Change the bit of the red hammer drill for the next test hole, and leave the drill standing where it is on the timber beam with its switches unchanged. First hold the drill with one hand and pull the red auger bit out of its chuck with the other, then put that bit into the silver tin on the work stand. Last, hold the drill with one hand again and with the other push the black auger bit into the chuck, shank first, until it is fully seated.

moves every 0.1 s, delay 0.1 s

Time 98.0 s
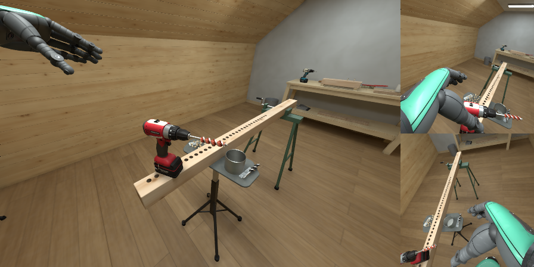C532 R581482295442568545578530555096t515488623i521606624m504606625r487607622l472604602e619500203 L439500332574564521506524403096t515512623i521394624m504394625r487393622l472396602e382548259

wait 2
Ri501500500r500489501l500498501
Ri502500500m501500500r500458494l502476507
Ri502500500m502500500r502437467l506446496
Rm502500500r503451448l507440468
Rl505463455
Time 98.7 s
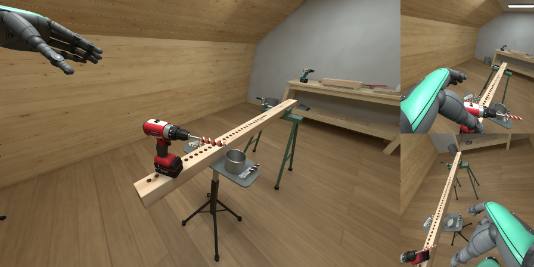C532 R581482295442568545578530555096t515488623i523605624m505606625r489549601l476561605e619500203 L439500332574564521506524403096t515512623i521394624m504394625r487393622l472396602e382548259

Rl501490466
Rl500500486
Ri500498501r500501495l500501494 Lr500501500
R502506502t500506501i500491501m500494500 L501501501t500494501i500506501m500506500r500506500l500504502
R504515506502499499500t500511501i500486501m500488500 L502503503500501501500t500489501i500511501m500512500r500512500l500509504
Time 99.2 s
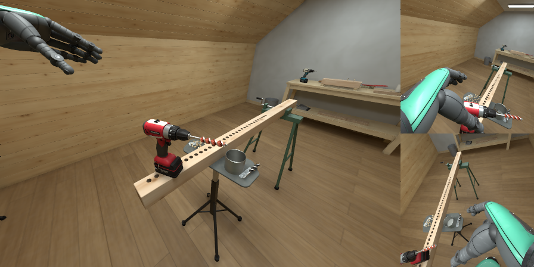C532 R581482295442568546578529555096t515488623i523604625m506606625r490540568l479538561e619500203 L439500332574564521506524403096t515512623i521395624m504394625r487394622l472396602e382548259

R508529511503498499500t500512501i501488500m500488500r500500499 L505506506499502502500t500492502i500505501m500504500r500507500l500505503
R511542516504496498500t500513500i501490500m500488500 L507509509499503504500t500480502i500509501m500506500r500505500l500504502
R512545517504496498500t500512500i500489500m500488500 L509511510499504504500t500498500i500503500m500503500
R510539515504497498500t500513500i500489500m500488500 L508511511499504504500t500490500i500506500m500504500
R507532513503498499500t500512500i500489500m500488500 L507511510499503504500t500508498i500498499m500501500
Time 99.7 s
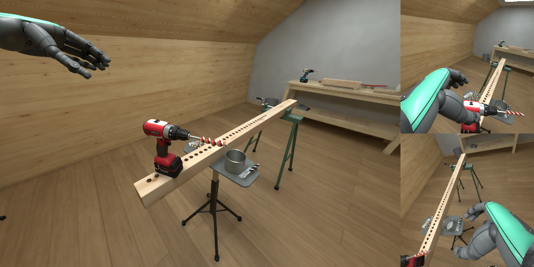C532 R586499301442567547576524560062t515508624i524583626m506586625r490540566l479539560e627515208 L442504335572568517500523403074t515495626i521408626m504405625r488405622l472404606e383548261

R504530512503497498500t500511500i500495500m500488500e510566554 L507511510498503504500t500505499
R501538516503496496500t500508500i500494500m500495500e502575561 L509514512498504505500
R500547521504495494500t500502500m500496500e492574548 L512517516498506506500
R490550524504494491500t500498500i500499500m500499500 L513520519498506507500t500501500
R478544523503494487500t500505499i500496499m500495499r500500499l500500499 L513519518498506507500
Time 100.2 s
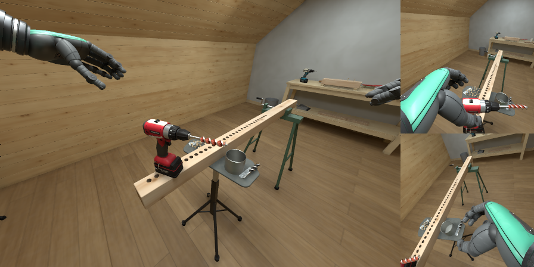C532 R587518310442567547573516567038t515520624i524573626m506574625r490540566l479539560e631548231 L447511341566574509491520402079t515500625i521406625m504406625r488405622l472404607e386548267

R467532519502494486500t500502500i500499500m500499500r500499500l501500500 L511517514498506506500
R463521515502494486500t500505499i500497499m500498499r500500499e505474499 L509515512499505505500
R463516513501495487500t500499500i500501500m500501500r500500501e501477515 L509514512499504505500
R461512512500495487500 L510514513499504505500
R458510513500495486500 L511515514498505506500
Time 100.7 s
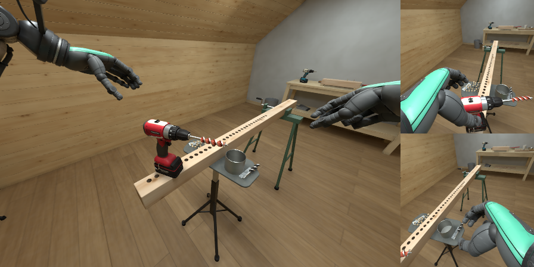C531 R571532319455578544567497574033t515523624i524571625m506571625r490540566l479539560e630548235 L452520349559581501480516403080t515501625i521406625m504406625r488405622l472404607e391549275

R452507514500494485500 L512517516498505506500
R446505514500494483500e466493567 L512519517498505506500
R441504512499494482500e463474561 L512520516498506506500
R439503511499494481500e463461552 L512520515498506506500
R440504511500494481500e460456544 L514521514499505506500
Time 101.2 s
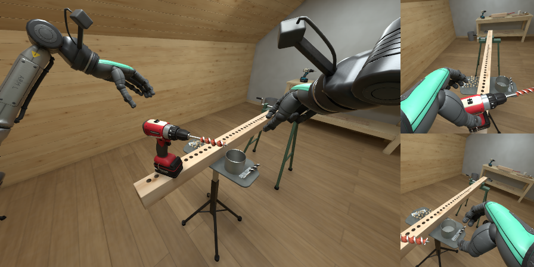C532 R546536325474588540556480580035t515522624i524572625m506572625r490540567l479539560e617545265 L457529356550586493469509405080t515501625i521406625m504406625r488405622l472404607e397549281

R441505512500494482500e456453537 L514522513499505506500
R441506512499494482500e453450530 L514523511499505505500e507501506
R441506513499494482500e448448523 L514523509499504505500e509505506
R442508513499494482500e444450516 L512524505499502503500e507510503
R443512515499494482500e441454510 L511523500
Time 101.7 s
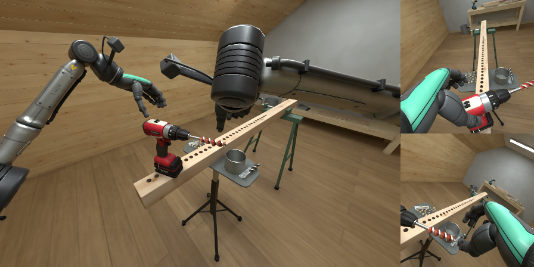C532 R517538331500593538539465585035t515522624i524572625m506572625r490540567l479539560e594521283 L464541362541590487461504408080t515501625i521406625m504406625r488405622l472404607e403550286

R455522517499495486500e450472507 L509520498500500500500
R470533519500496490500e465493507 L508517497
R488537517500497495500 L507513498
R499531513 L506508498
R503520508 L503504499
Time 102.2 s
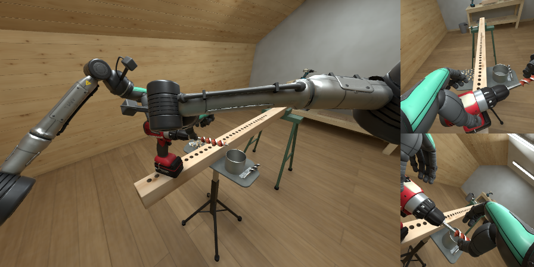C532 R502551340517591538526458587035t515522624i524572625m506572625r490540567l479539560e572510288 L468550361540590486461504408080t515501625i521406625m504406625r488405622l472404607e404555285

L501501499
hold
hold
R500500500
L501500500t500497500i500503500m500503500r500503500l500502501
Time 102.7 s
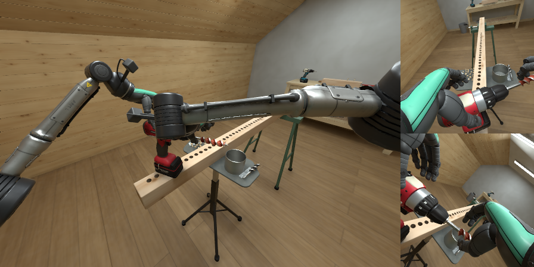C532 R502554341516591538526459588035t515522624i524572625m506572625r490540567l479539560e572513289 L469550361540590486461504408080t515501625i521406625m504406625r488405622l472404607e404556285

R502501502 L502500500t500496501m500501500
R503502504 L503501499t500484501i500509501m500504500
R504505507 L505502498t500498500i500502500m500501500r500501500
R505507508 L506505497t500491500i500506501m500503500
R504509508 L506508498t500507499i500496500m500499500
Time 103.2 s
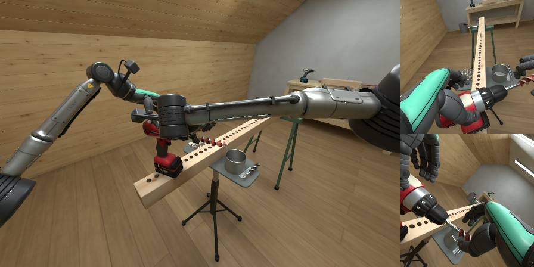C532 R503556343516591538526459588035t515522624i524572625m506572625r490540567l479539560e573514289 L470551360540590486461504408066t515492625i521412626m504409625r488408622l472406608e404556285

R503511507 L505509498
R502512505 L504508498i500496499m500499500
R502510504 L503507498t500499500i500501500m500504500r500503500l501508502
R502507503 L502505499t500496500i500503500m500505500r500505500l501509502
R501504502 L502503499i500504500m500505500r500505500l500508501
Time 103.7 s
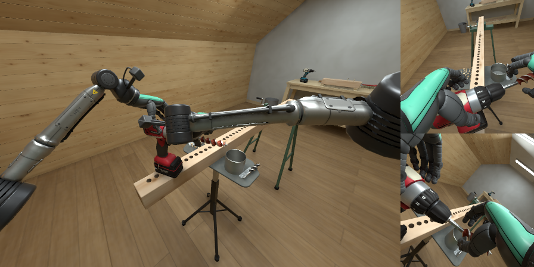C532 R505561346516591538526459588035t515522624i524572625m506572625r490540567l479539560e574517290 L472555359540590486461504408070t515495625i521410626m504411625r488410622l473411609e403558284

Lt500497500m500505500r500505500l500505500
R500501500 Lt500497500i500504500m500505500r500505500l500504500
Lt500497500i500504500m500505500r500505500l500504500
Rt500504500i500496500m500496500 Lt500497500i500504500m500505500r500505500l500499500
Lt500496500i500504500m500505500r500501500
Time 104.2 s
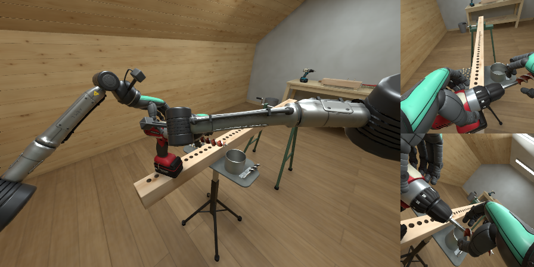C532 R505562347516591538526459588035t515522624i524572625m506572625r490540567l479539560e574517290 L472556359540590486461504408058t515490625i521416626m504418625r488417622l473418609e403559284

Rt500504500i500496500m500496500 Li500505500m499500500r500499500
Rt500503500i500496500m500496500 Lt500496500i500505500m500499500r500499500
Rt500503500i500496500m500496500 Lt500496500i500505500
Rt500503500i500496500m500496500 Lt500496500i500505500
Rt500503500i500496500m500496500 L500500500t500496500i500506500
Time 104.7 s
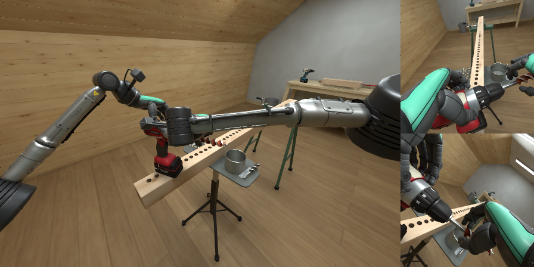C532 R505562347516591538526459588022t515527624i524565625m506565625r490540567l479539560e574517290 L472556359540590486461504408049t515485625i521423626m504418626r488416622l473416609e403559284

Rt500503500i500496500m500496500 Lt500496500i500506500
Rt500503500i500495500m500496500 Lt500496500i500506500
Rt500499500i500495500m501500500 Lt500496500i500501500
Ri500495500m500501500 Lt500496500
Ri500495500 Lt500496500
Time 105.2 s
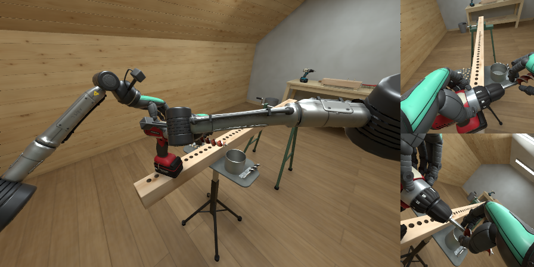C532 R505562347516591538526459588016t515529624i524558626m506562625r490540567l479539560e574517290 L472556360540590486461504408041t515479625i521429626m504418626r488416622l473416609e403559284

Rt500502500i499499500m500499500r500500499 Lt500496500
Rt501517496i498493497m500492497r500500498l500501498 Lt500496500
Rt503530489i497486494m499486494r500500497l500500497 Lt500494498i500506499m500503499r500501500
Rt504536483i496482491m499483491r500500497 Lt500494498
Rt504534484i496482491r500500497l500500497 Lt500494498i500507498m500504499
Rt503531486i497482492m499484492r500500497 Li500506499
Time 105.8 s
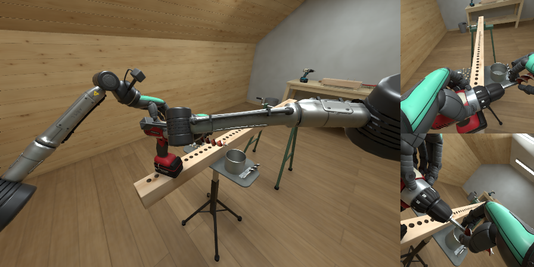C532 R505562347516591538526459588011t515532624i523557625m506560625r490540564l479539557e574517290 L472556359540590486461504408036t516475624i521430626m504419625r488417622l473416609e403559284

Rt504533485m498483492r500500497l501501498 Lm500503500
Ri498481492r500500497l501501498
Rt504535483m500482491l500501498
R502498499r500501497l500500498 L499500500
R505499498t504531486i497483492m500484492l500500498e503496498 L497500500
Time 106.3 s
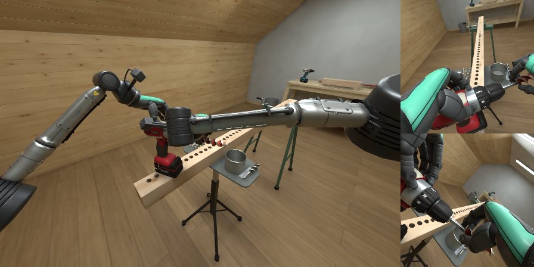C532 R505562347516591538526459588011t515532624i523556625m505560625r491540559l479540554e574517290 L472556360540590486461504408035t516475624i521430626m504419625r488417622l473416609e403559284

R507499497t503533485i497482492m497483492l500501498 L495500501
R510499495t502535483i496481491m496482491r499501499 L494500502
R513500494i495482492m497482491 L493500502
R515500494r499501499 L493500502t495495499r500501500
R517500495t501535483r500501499 L492500502t495495499i499504499
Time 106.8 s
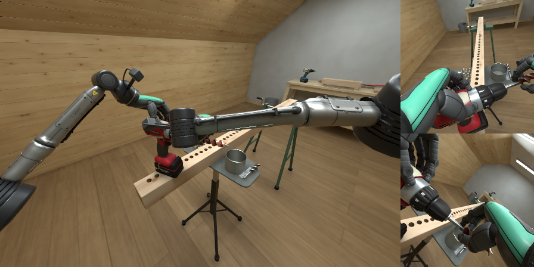C532 R507562345515591538525459588010t519532624i526557626m504559625r490541557l478541551e577516289 L472556360541590486461504408034t521474624i522431626m505419625r488417622l473416609e404558284

R519499495 L492499503
R521499495 L491499503
R521500494499503499500 L491499503
R514499495 L495500501
R509499496 L500502500
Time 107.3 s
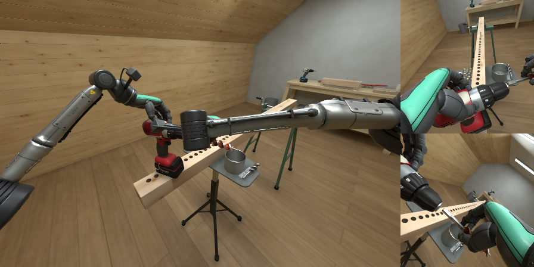C532 R513562344516591538526459588010t520534624i526558626m506560625r490542556l478541551e581517288 L469555361541590487461504408034t521474624i522431625m504419626r488417622l473416609e402558284

R509499496 L501501500t497493499i500502500m500501500
R511499495 L504501499
R512499494e511496494 L505501498
R512499495 L505501499t498493498m500502499
R509500497 L503500500
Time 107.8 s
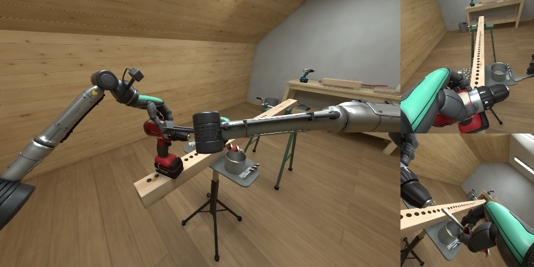C532 R519562341516591538526459588010t520534624i526558626m506560625r490542556l478541551e588517285 L471555360540590486461503408035t520475625i522432626m504420626r488417622l473416609e403558284

R505501499 Lt500492498i499502499
Lr500501500
Lt500493499
Lm499501500
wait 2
R505504507500498503500 Lt500495499i500501500
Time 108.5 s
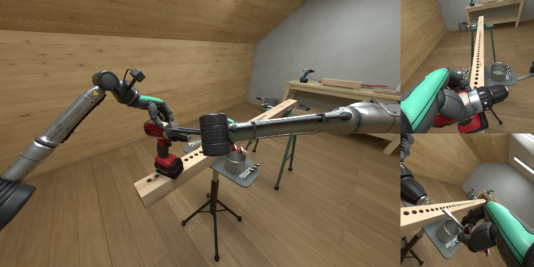C531 R521562340516591538526459588010t520534624i526558626m506560625r490542556l478541551e590516284 L472556360540590486461503408034t519475624i521433625m503420625r488418622l473416609e403558284

R510510516500496507500 Lt500498500
R517518527500494512500 L502501501t500501500i500499500m500499500r500499500l500499500
R522522536500493516500e534521484 Lt500502500i500498500m500498500r500498500l500498500
R525526540500492519500 Lt500502500i500497500m500497500r500497500l500497500
R526526542501491519500 Lt500502500i500497500m500497500r500497500
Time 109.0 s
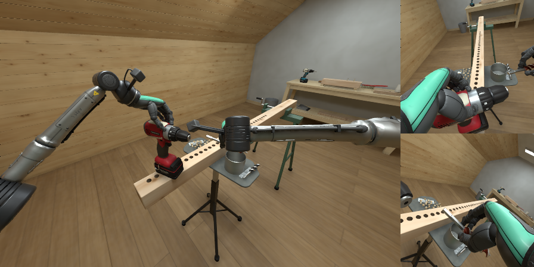C532 R527570352497593538525464590010t520534624i526558626m506560625r490542556l478541551e600523280 L472556360540590486461503408037t518478624i521432625m503419625r488416622l473415609e403558284

R525527542501491519500 Lt499508500i500492500m500494500r500494500l500495499
R525526542501491519500e517523487 Lt498516500i500484500m501489500r500489500l500491498
R525527542501492520500e511521491 Lt497523499i500481500m501485500r500487500l500488496
R525526542501492520500e505520496 L499499500t498514500i500486500m501490500r500490500
R524528540501491519500e498519502 L495500501t499506500m500496500r500497500l500497499
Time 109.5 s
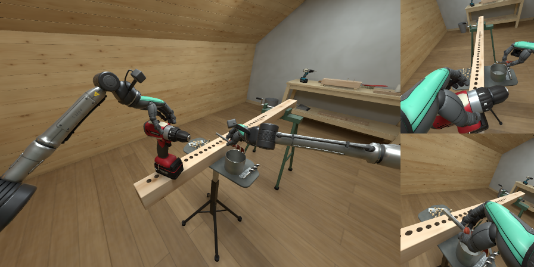C531 R538584373462586535522471593010t520534624i526558626m506560625r490542556l478541551e610535273 L472556360540590486461503408074t516497624i521412625m504404625r487402622l473403606e403558284

R523525539501492518500e491510508 L490500503500499499500t499500500m500502500r500501500l500501501
R518519531501494514500 L482501507499498498500i500499500m500503500r500503500l500503501
R512512522501496510500 L476504509499497497500m500504500r500504500l500503502
R505503511 L471503511499497497500m500503500r500505500l500503501
R502499504 L470503511499497497500
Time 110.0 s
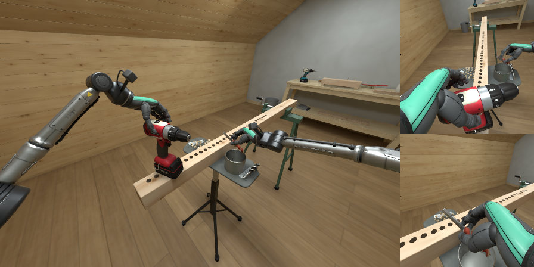C532 R546594387439573529517476596010t520534624i526558626m506560625r490542556l478541551e606538277 L465557363543589487464504407077t515499624i521408625m504406625r488404622l473404606e401558282

R501498500501501500500 L472503511499497497500l500502501
L475503510499497497500l499500500
L481502508499497498500
L487501505
R499499500
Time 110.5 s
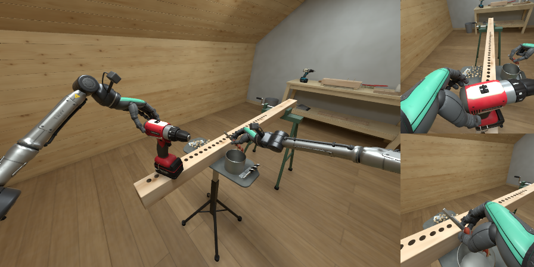C532 R546593388439573531518475595010t520534624i526558626m506560625r490542556l478541551e605538278 L453558368548587487469503405077t515499624i521408625m504407625r488407622l472406607e399558280

hold
hold
hold
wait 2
R500499499
hold
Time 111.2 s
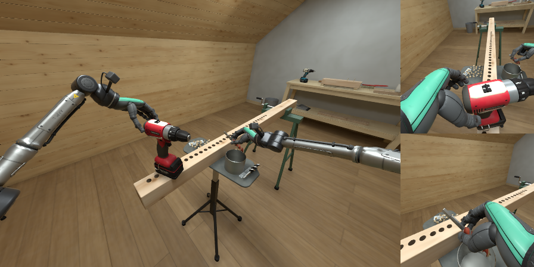C532 R546593388439573531518475595010t520534624i526558626m506560625r490542556l478541551e605538278 L452558368548587487469503405077t515499624i521408625m504407625r488407622l472406607e399558280

hold
Ri494482492r500501500
hold
hold
R500506500
R499515500
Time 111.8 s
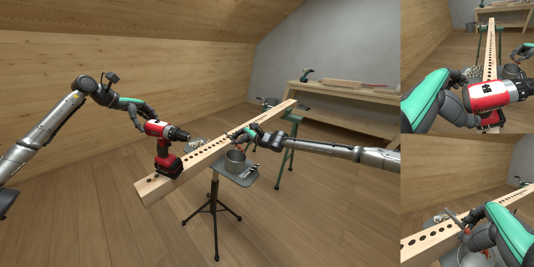C532 R546593388439573531518475595010t520534623i524558626m505560625r490543556l478541551e606538278 L452558368548587487469503405077t515499624i521408625m504407625r488407622l472406607e399558280

R499529501
R499537502499499500500
R500543502
R499541502
R500535501500501499500
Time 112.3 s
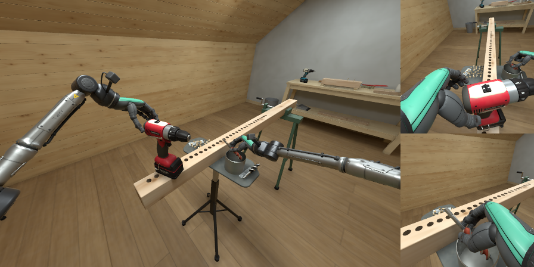C532 R546608389438573529517476596010t520534623i524558626m505560625r490543556l478541551e602547280 L452558368548587487469503405077t515499624i521408625m504407625r488407622l472406607e399558280

R500524500
R501515500
R500509499t499526489i498485494m500487493
R500504500t500509497i499495498m500495498
R500501500500500500500t500499500i499501500m500501500
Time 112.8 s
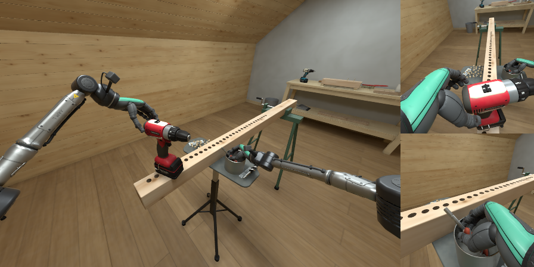C532 R546620389439574530517476596010t520534624i524558626m505560625r490543556l478541551e598557280 L452558368548587487469503405077t515499624i521408625m504407625r488407622l472406607e399558280

R500499500t500499500i499502500m500501500
Rt500499500i500502500m500502500
Rt500499500i500502500m500502500
Rt499495500i500507500m500505500r500499501l500499501
Rt497492500i499510499m500506500r500500503l501498503
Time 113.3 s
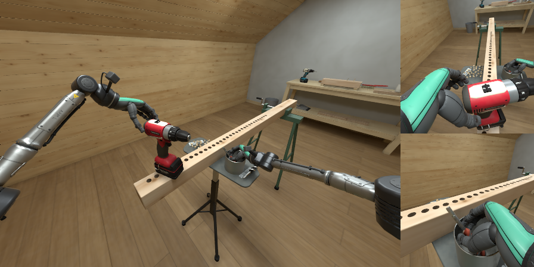C532 R546620389439574530517476596016t520530624i524561626m505562626r490543556l478541551e598557280 L452558368548587487469503405077t515499624i521408625m504407625r488407622l472406607e399558280

Rt497495500i500507499m501505499r500499504l500498505
Rt497497501i500502500m501503500
Rt497499500m501501500r500497504
Rt497499500i500499500r500498504l501500502
Rr500498503
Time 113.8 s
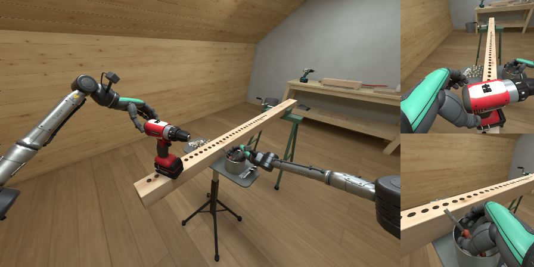C532 R546620389439574529517476596029t516525624i524569626m506569625r490541561l478539556e598557280 L452558368548587487469503405077t515499624i521408625m504407625r488407622l472406607e399558280

Rr500500502l501500502
Rr500500502l500500502
hold
R501496499r500501501l500500501
R504490498t500499501
R508480497
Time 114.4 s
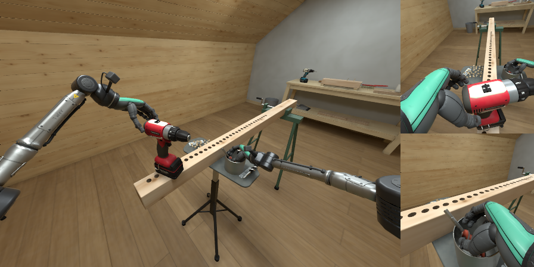C532 R546619389439574529517476596029t514525624i523569625m506569625r490540566l479539559e598556280 L452558368548587487469503405077t515499624i521408625m504407625r488407622l472406607e399558280

R512470495500499499500t501500500
R510471495t501501500
R506483497500499499500
hold
hold
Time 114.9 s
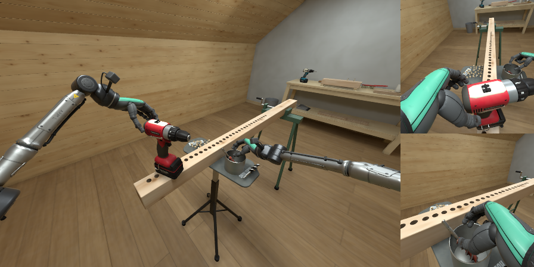C531 R550609387440574529516476596029t515525625i523569625m506569625r490540566l479539559e604547279 L452558368548587487469503405077t515499624i521408625m504407625r488407622l472406607e399558280

Re502507497
R500499500e503512495
Re504516493
R500500499500500500500e504520493
Re503521492
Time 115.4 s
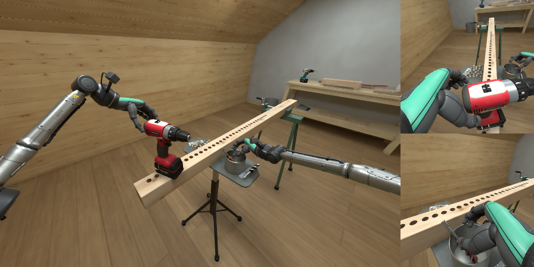C532 R550609387440574528516476596029t515525625i523569625m506569625r490540566l479539559e604549278 L452558368548587487469503405077t515499624i521408625m504407625r488407622l472406607e399558280

Re502522492
Re501523491
Re499524492
R500499500e497524492
Re495524492
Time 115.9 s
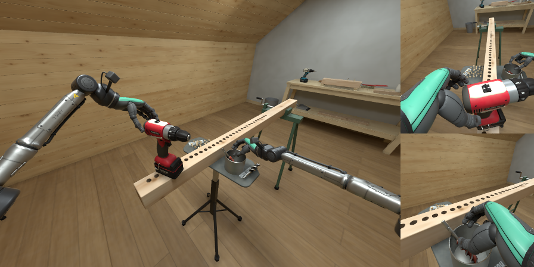C532 R550609387440575529516476596029t515525625i523569625m506569625r490540566l479539559e605560273 L452558368548587487469503405077t515499624i521408625m504407625r488407622l472406607e399558280

Re493524492
Re492524492
Re490524493
R501498500501500499500t500497500i500503500m500503500e491520494
R506492498502497493500t500496500i500504500m500504500e499507495
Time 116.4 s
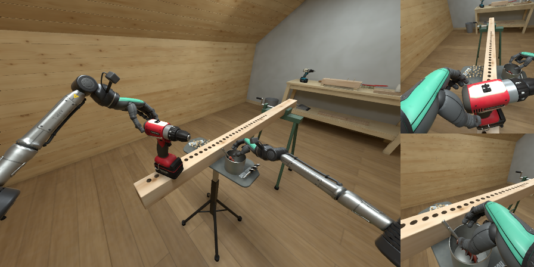C532 R550609387440575528516476596029t515525625i523569625m506569625r490540566l479539559e602572270 L452558368548587487469503405077t515499624i521408625m504407625r488407622l472406607e399558280

R510486495503493487500i500504500m500504500
R512485494503491484500
R510489494503491483500
R509492495503491483500
R509492495503491483500
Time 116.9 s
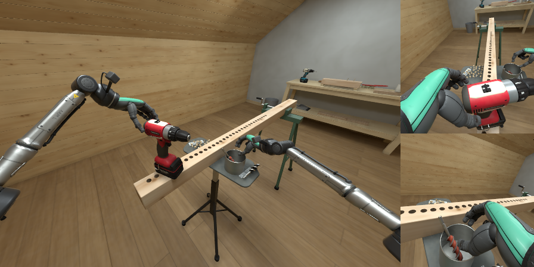C532 R555604385455586526498470595037t515521625i524573625m506573625r490540566l479539559e604571269 L452558368548587487469503405077t515499624i521408625m504407625r488407622l472406607e399558280

R509493495502491483500
R510494494502491483500
R511497494503491483500
R511502493503491483500
R512507493503491484500
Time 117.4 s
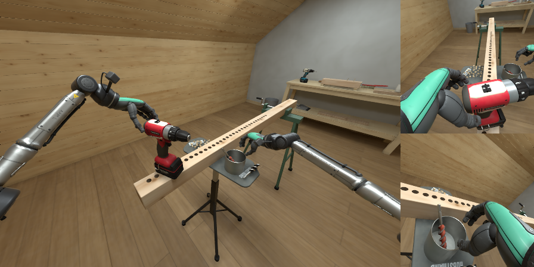C532 R561603382478594525474470592037t515521625i524573625m506573625r490540566l479539559e607566269 L452558368548587487469503405077t515499624i521408625m504407625r488407622l472406607e399558280

R513511493502491484500
R514515492502491483500
R513516492503491483500
R514517491503491483500
R514517491503491484500
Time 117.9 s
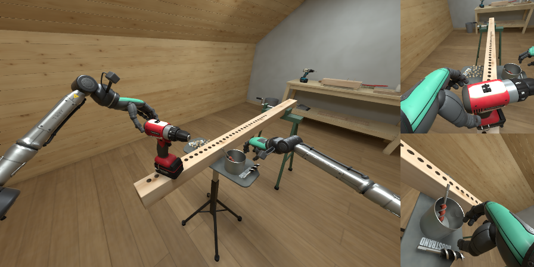C532 R568609378502596528452476585037t515521625i524573625m506573625r490540566l479539559e610564267 L452558368548587487469503405077t515499624i521408625m504407625r488407622l472406607e399558280

R513516492503491484500
R513515493502492485500
R510512494502494488500
R506508496501496492500
R503504498
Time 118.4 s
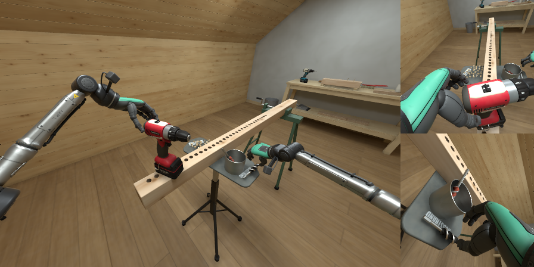C532 R575616375521592533437487577037t515521625i524573625m506573625r490540566l479539559e612564264 L452558368548587487469503405077t515499624i521408625m504407625r488407622l472406607e399558280

R501500499500499499500
hold
hold
R500501501
R501505503
R503511506
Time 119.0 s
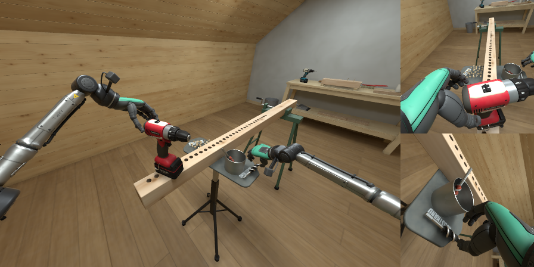C532 R576617375523591534436488576037t515521625i524573625m506573625r490540566l479539559e612564264 L452558368548587487469503405077t515499624i521408625m504407625r488407622l472406607e399558280

R506520511
R507528515500501500500
R508531516
R507530515
R506525511
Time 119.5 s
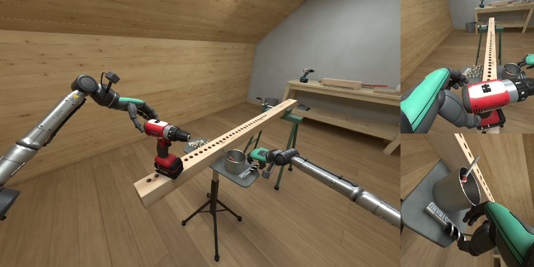C532 R578627380523592533436488576037t515521625i524573625m506573625r490540566l479539559e606568268 L452558368548587487469503405077t515499624i521408625m504407625r488407622l472406607e399558280

R504520507
R503513503
R501508501
R500504500
hold
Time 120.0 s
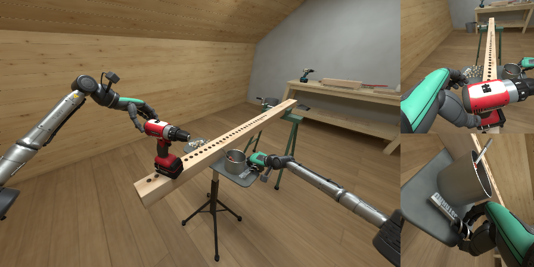C532 R580636384523591534436488576038t514521625i524573625m506573625r490540566l479539559e600571271 L452558368548587487469503405077t515499624i521408625m504407625r488407622l472406607e399558280

hold
Rt502505500i500497500m500497500 L500500501
Rt502507500i500495500m500495500
Ri500495500m500495500
Rt502506500i500495500m500495500
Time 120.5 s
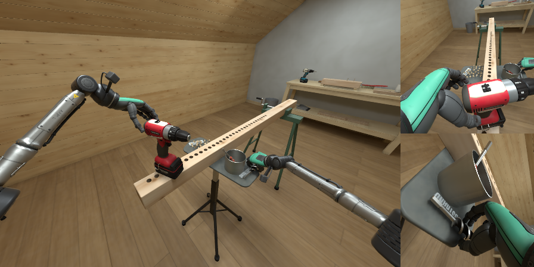C531 R580636384523591534436488576032t513524625i524571625m506571625r490540566l479539559e600571272 L452558368548587487469503405077t515499624i521408625m504407625r488407622l472406607e399558281

Rt502505500i500495500m500495500
Rt502505500i500495500m500495500
Rt502505500i500495500m500495500
Rt502500500i500497500m500500499
Rt503508498i500497499m500497498
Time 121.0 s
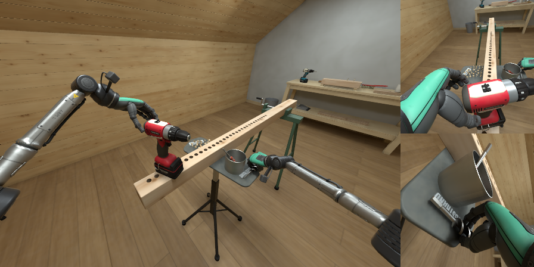C531 R580636384523591534436488576020t513529625i524564626m506564626r490540566l479539559e600571272 L452558368548587487469503405077t515499624i521408625m504407625r488407622l472406607e399558280

Rt503515495i499494498m499493497r500500497l500500498
Rt504521493i499492497m499491497l501500497
Rt504519494r500500497
Ri499491497m500491497r500500497l501501497
hold
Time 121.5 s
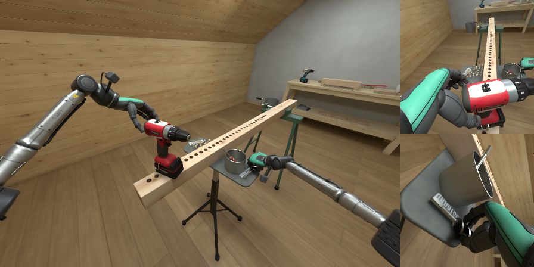C532 R580637384523591534436488576017t513531624i524563625m506564625r491540563l479539557e600571271 L452558368548587487469503405077t515499624i521408625m504407625r488407622l472406607e399558280

Rt503518494i498491497r500500497l500500498
Rr499500497l500500498
hold
Rr500501498l500501498
hold
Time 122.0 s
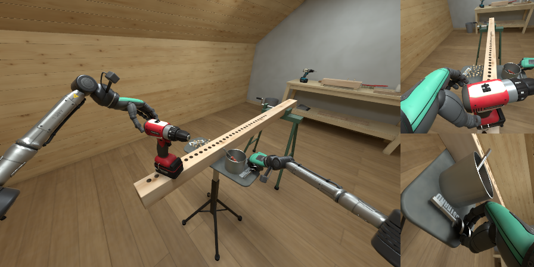C532 R580637384523591534436488576017t513531624i523563625m506564625r490540559l479540553e600571271 L452558368548587487469503405077t515499624i521408625m504407625r488407622l472406607e399558280

hold
Rr499501499l500501499
hold
hold
R499493498r500501499e506494499
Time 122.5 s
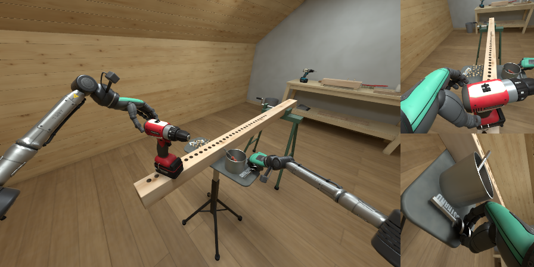C532 R580637384523591534436488576017t513531624i523563625m506564625r490542557l478541551e600571271 L452558368548587487469503405077t515499624i521408625m504407625r488407622l472406607e399558280

R498483496 L501501501
R496468495t503515495i499492497m500492497r500501499 L501501500500499500500
R494458492500501500500t502517495 L501501500
R490453488501503500500t502516496i499492498
R485454483501507500500t502518495i499491498
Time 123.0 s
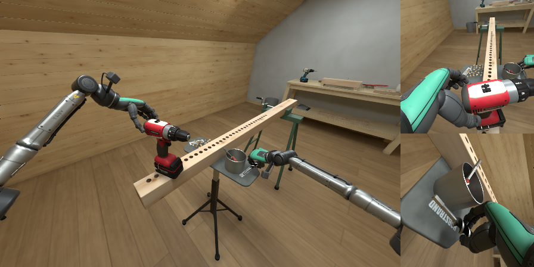C532 R579627382523591534437488576017t514531624i524563625m507564625r490543556l478541551e606567269 L452559368548587488470503405077t515499624i521408625m504407625r488407622l472406607e399558280

R478458478502511501500t502519494m499491497
R473460475503516501500
R470463472503518501500
R469465472504520500500
R469467472503520500500
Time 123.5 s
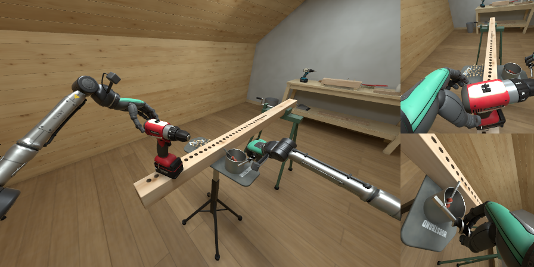C532 R568606371529590533454483587017t514531624i524563626m506564625r490543556l478541551e612565263 L452559368548587488470503405077t515499624i521408625m504407625r488407622l472406607e399558280

R469467472503520500500e489501512 Lt500496500i500503500m500503500r500502500l500510502
R469467473503519500500 Lt500494500i500506500m500505500r500504500l500512502
R469467473504520500500 Lt500494500m500505500r500504500
R469468472503520500500 L500500499t500495500i500506500m500505500r500504500l500507500
R469467472503520500500 Lt500495500i500505500m500505500r500504500l500507500
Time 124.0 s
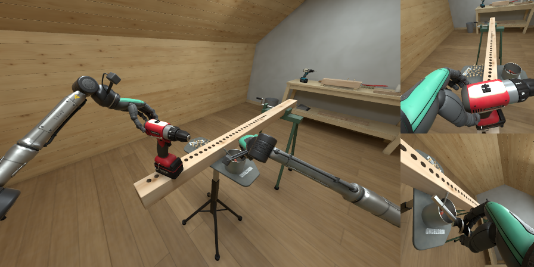C532 R554590357538588528485476596017t514531624i524563626m506564625r490543556l478541551e606566269 L452559368548587488470503405067t515494624i521413625m504412625r488410622l472417609e399558280

R469468472503519500500 Lt500495500i500501500m500505500r500504500l500507500
R468469473503518500500e464488530 Lt500495500m500505500r500505500l500507500
R473475478502514500500e479456530 Lt500495500m500505500r500505500l500506500
R481482485501510499500e492430526 Lt500496500m500500501r500505500l500506500
R490487489500509499500e496424518 Lt500493500i500505500m500502500r500504500l500492500
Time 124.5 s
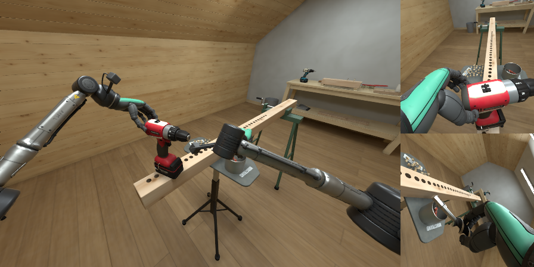C532 R539575344544587521515470594017t514531624i524563626m506564625r490543556l478541551e592560282 L452559368548587488470503405057t515487624i521414625m504417625r488417622l472428609e399558280

R492489489499509500500e489433512 Lt501479497i500513500m500507499
R490487489500508501500e485442507 Lt503466491i500520498m500511497
R482482486501510501500e472435505 Lt503463489i499522497m500512497e500500500
R474475482502514500500e454427502 Lt503463489i499524496m500514497r500502500l500501500
R470477486502514500500t501518494i498490497e449438499 Lr500503500l500502500
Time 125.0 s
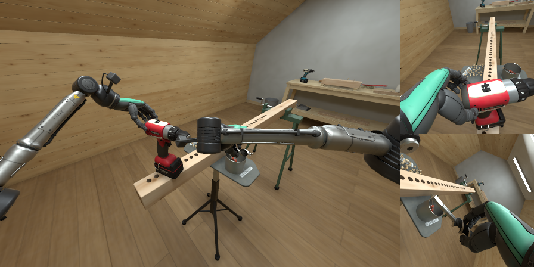C532 R533568338547587516529468590017t514531624i524563626m506564625r490543556l478541551e586527288 L452559368548587488470503405053t515484624i521415625m504418625r488421622l472420609e399558280

R471484496502509500500e456462498
R477494504500504500500e469482499
R485498506e478490499
R492499505
hold
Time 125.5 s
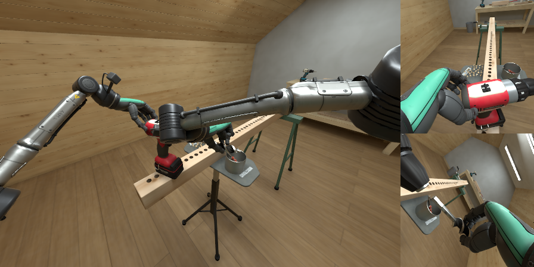C531 R521562336549586511541466585017t513531624i524563626m506564625r490543556l478541551e567508288 L452559368548587487469503405052t515484624i521415625m503418625r488424622l472422609e399558280

hold
hold
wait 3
R500500501
hold
hold
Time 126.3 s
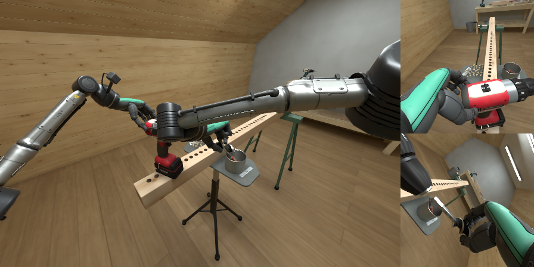C532 R521562336549586511541466585017t513531624i524563626m506564625r490543556l478541551e566508288 L452559368548587487469503405052t515484624i521415625m503418625r488424622l472422609e399558280

hold
R498499500500501500500e496497499
R496499500e492494498
R493498500499502498500
R491498501499503498500
R489498503499503498500
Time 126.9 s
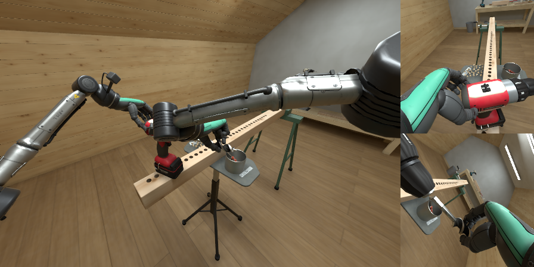C532 R519561337551586509542466584017t513531624i524563626m506564625r490543556l478541551e563506287 L452559368548587487469503405052t515484624i521415625m503418625r488424622l472422609e399558280

R488499504
R488500505
R489500505
R491500505
R494499503e495505502
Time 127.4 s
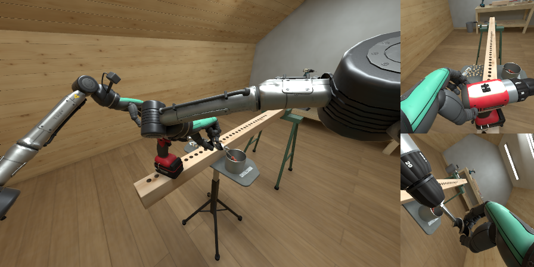C532 R513561339552585508543466583017t513531624i524563626m506564625r490543556l478541551e556508288 L452559368548587487469503405052t515484624i521415625m503418625r488424622l472422609e399558280

R497499502
hold
hold
hold
R496499501t505527490i498486495m499486494 L501500500
R495499502t506535484i497482492m499482491e499508503 L502500499
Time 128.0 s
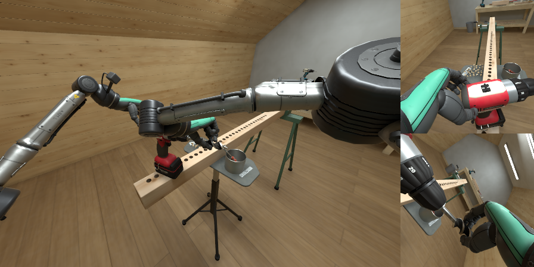C531 R512561339552585508544466583017t512531624i523563626m506564626r490543556l478541551e555509289 L452559368548587487469503405052t515484624i521415625m503418625r488424622l472422609e399558280

R493500503t507536483 L503500499
R491500504t508537483i498481492m500481491 L504500498
R489499504 L505500498
R487499504 L507501497t506464489m502515497
R486499504 L508501496
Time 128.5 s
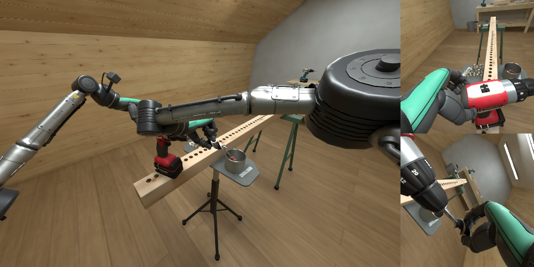C532 R511561340553585507544466583016t510531624i523562625m508563625r490543556l478541551e553512290 L452558368548587488471503404052t513483624i520415625m502417625r488424622l472422609e398558280

R486499504501498501500 L508501496
Re493504501 L508501497t506463489i501524497m502514498
R489499503 L508501497
hold
hold
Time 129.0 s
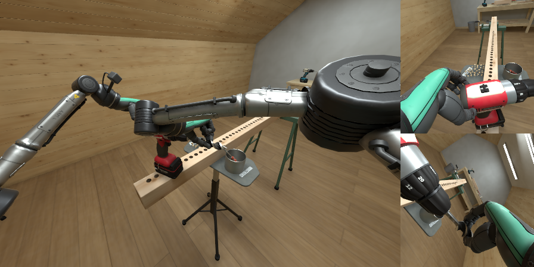C531 R510562341553585507544465583015t504531623i523561625m508562625r490543556l478541551e552514290 L453558368548587488471503404052t511483624i519415625m502416626r488424622l472422609e398558280

hold
R494499500 L504501499
R498499498 L501501500
R502499497 L499501502
R505499496e508493498 L497501502
R505499496
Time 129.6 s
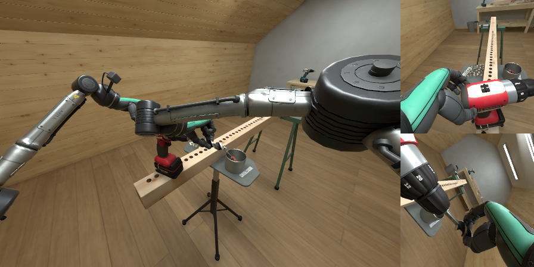C532 R510562341552585508544465583015t506531624i524561625m509562625r490543556l478541551e554513290 L452558368548587488470503405052t514483624i521415625m503417626r488424622l472422609e399558280

Rt511537483i497482493 L498500501t502462488m500513497
hold
hold
R501500500t507529489i496486495m497487494 L499500500t500471492i499518498m500509498
R499500501t502510497i498495498m498495498 L501500499t500490499i500506500m500503500
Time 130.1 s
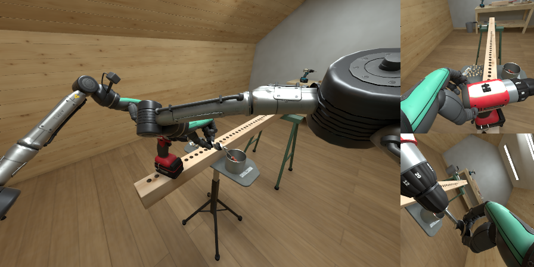C532 R511561340552585509543465583015t508531624i525562625m510562625r490543556l478541551e555512290 L452559368548587487469503405052t515483624i522415625m504418626r488424622l472422609e399558280

R499500501t500499500i500501500m500501500 Lt500501500i500499500m500499500r500499500l500499500
R499499500t501500500i501500500m501500500 L501499500
R496494499t501500500i501501500m501501500 L499495500t501501500i500499500r500498500l500498500
R493488499t501500500i500501500m500501500 L498489500t501501500i500499500m500499500r500497500l500498500
R488478497t501496500i500505500m500505500r500500501e488486493 L495479501t501504500i500495500m500495500r500494500l500494500
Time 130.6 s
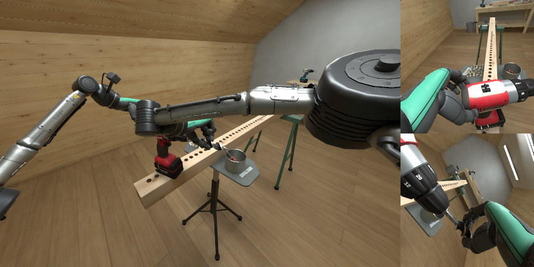C532 R510561340552585508543465583020t507529624i525564625m510564625r490543556l478541551e553512290 L452558368548587487470503405057t515486624i522413625m504416626r488423622l472421609e399558280

R487470494t504490500i499510500m499510500r500498503l500499504e487478489 L493471500t500513500i500490500m500490500r500487500l500490500
R498462487500500500500t505487500i499514500m498514500r500498506l500499503e498469485 L490465497t500516500i500486500m500486500r500483500l500487498
R512460479t505489500i499511500r500499504l501498506e513463481 L489462493t499513500i499490500l501491498
R526461473m498506500l501499504e525460478 L489461488i499497500m500497500l500494498
R530465472t502497500r500500502l501499504e527460473 L491461484500500500500t500502500i499503500l500496498
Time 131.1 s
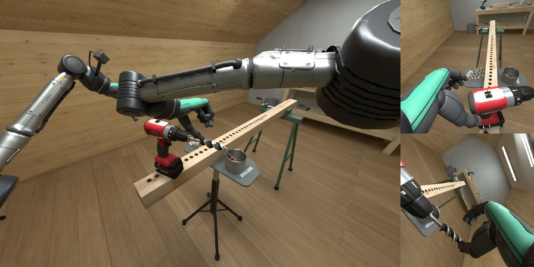C532 R508546335552585508543466583046t512517624i524578625m508578625r490541561l478540555e552500284 L449544367548587488470503405087t515502625i522398625m503402626r488405622l473406607e400552283

R526473478l500500502e521465473 L493468485i500503500
R518482485t501500500r500500502e512475477 L495480489t500499500i500503500
R508490493r500500502l500500501e505486487 L496490495i500502500l499498499
Rr500500502
Rr500500502
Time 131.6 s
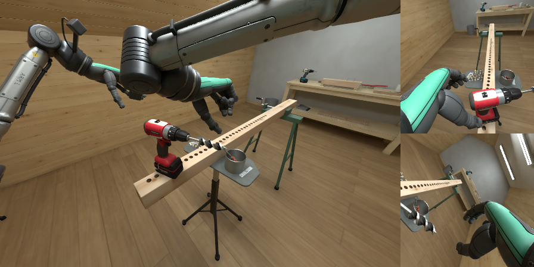C531 R518534326552585509543465583050t514514624i524580625m507580625r490541564l478539559e561485273 L445531362548587488470504405086t515503625i521402626m504403626r488403622l473405607e398546283

hold
hold
hold
hold
R500500499 L500499499
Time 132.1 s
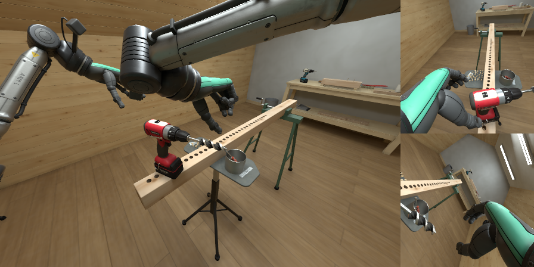C531 R518534326552585508543466583050t515514624i524580625m507580625r490541566l478539560e561485273 L445531362548587488469503405085t515503625i521403626m504403626r488403622l473405607e398546283

hold
R501499499
hold
hold
R500500500
hold
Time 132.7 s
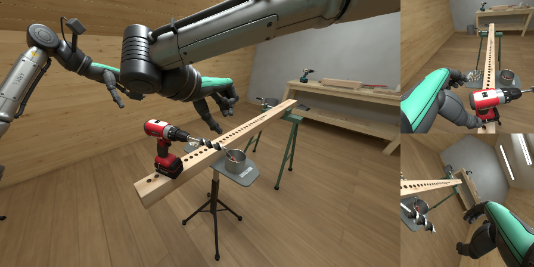C531 R518534326552585508543466583050t515514624i524580625m507580625r490541566l478539560e561485272 L445531362548587488469503405085t515503625i521403626m504403626r488403622l473405607e398546283

hold
hold
hold
hold
hold
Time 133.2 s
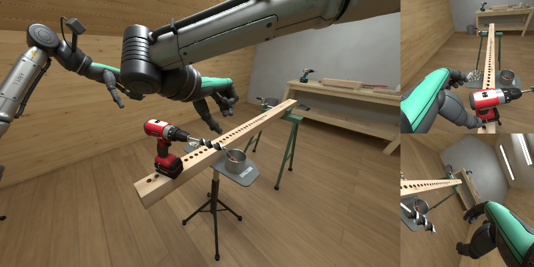C531 R518534326552585508543466583050t515514624i524580625m507580625r490541566l478539560e561485273 L445531362548587488469503405085t515503625i521403626m504403626r488403622l473405607e398546283

done
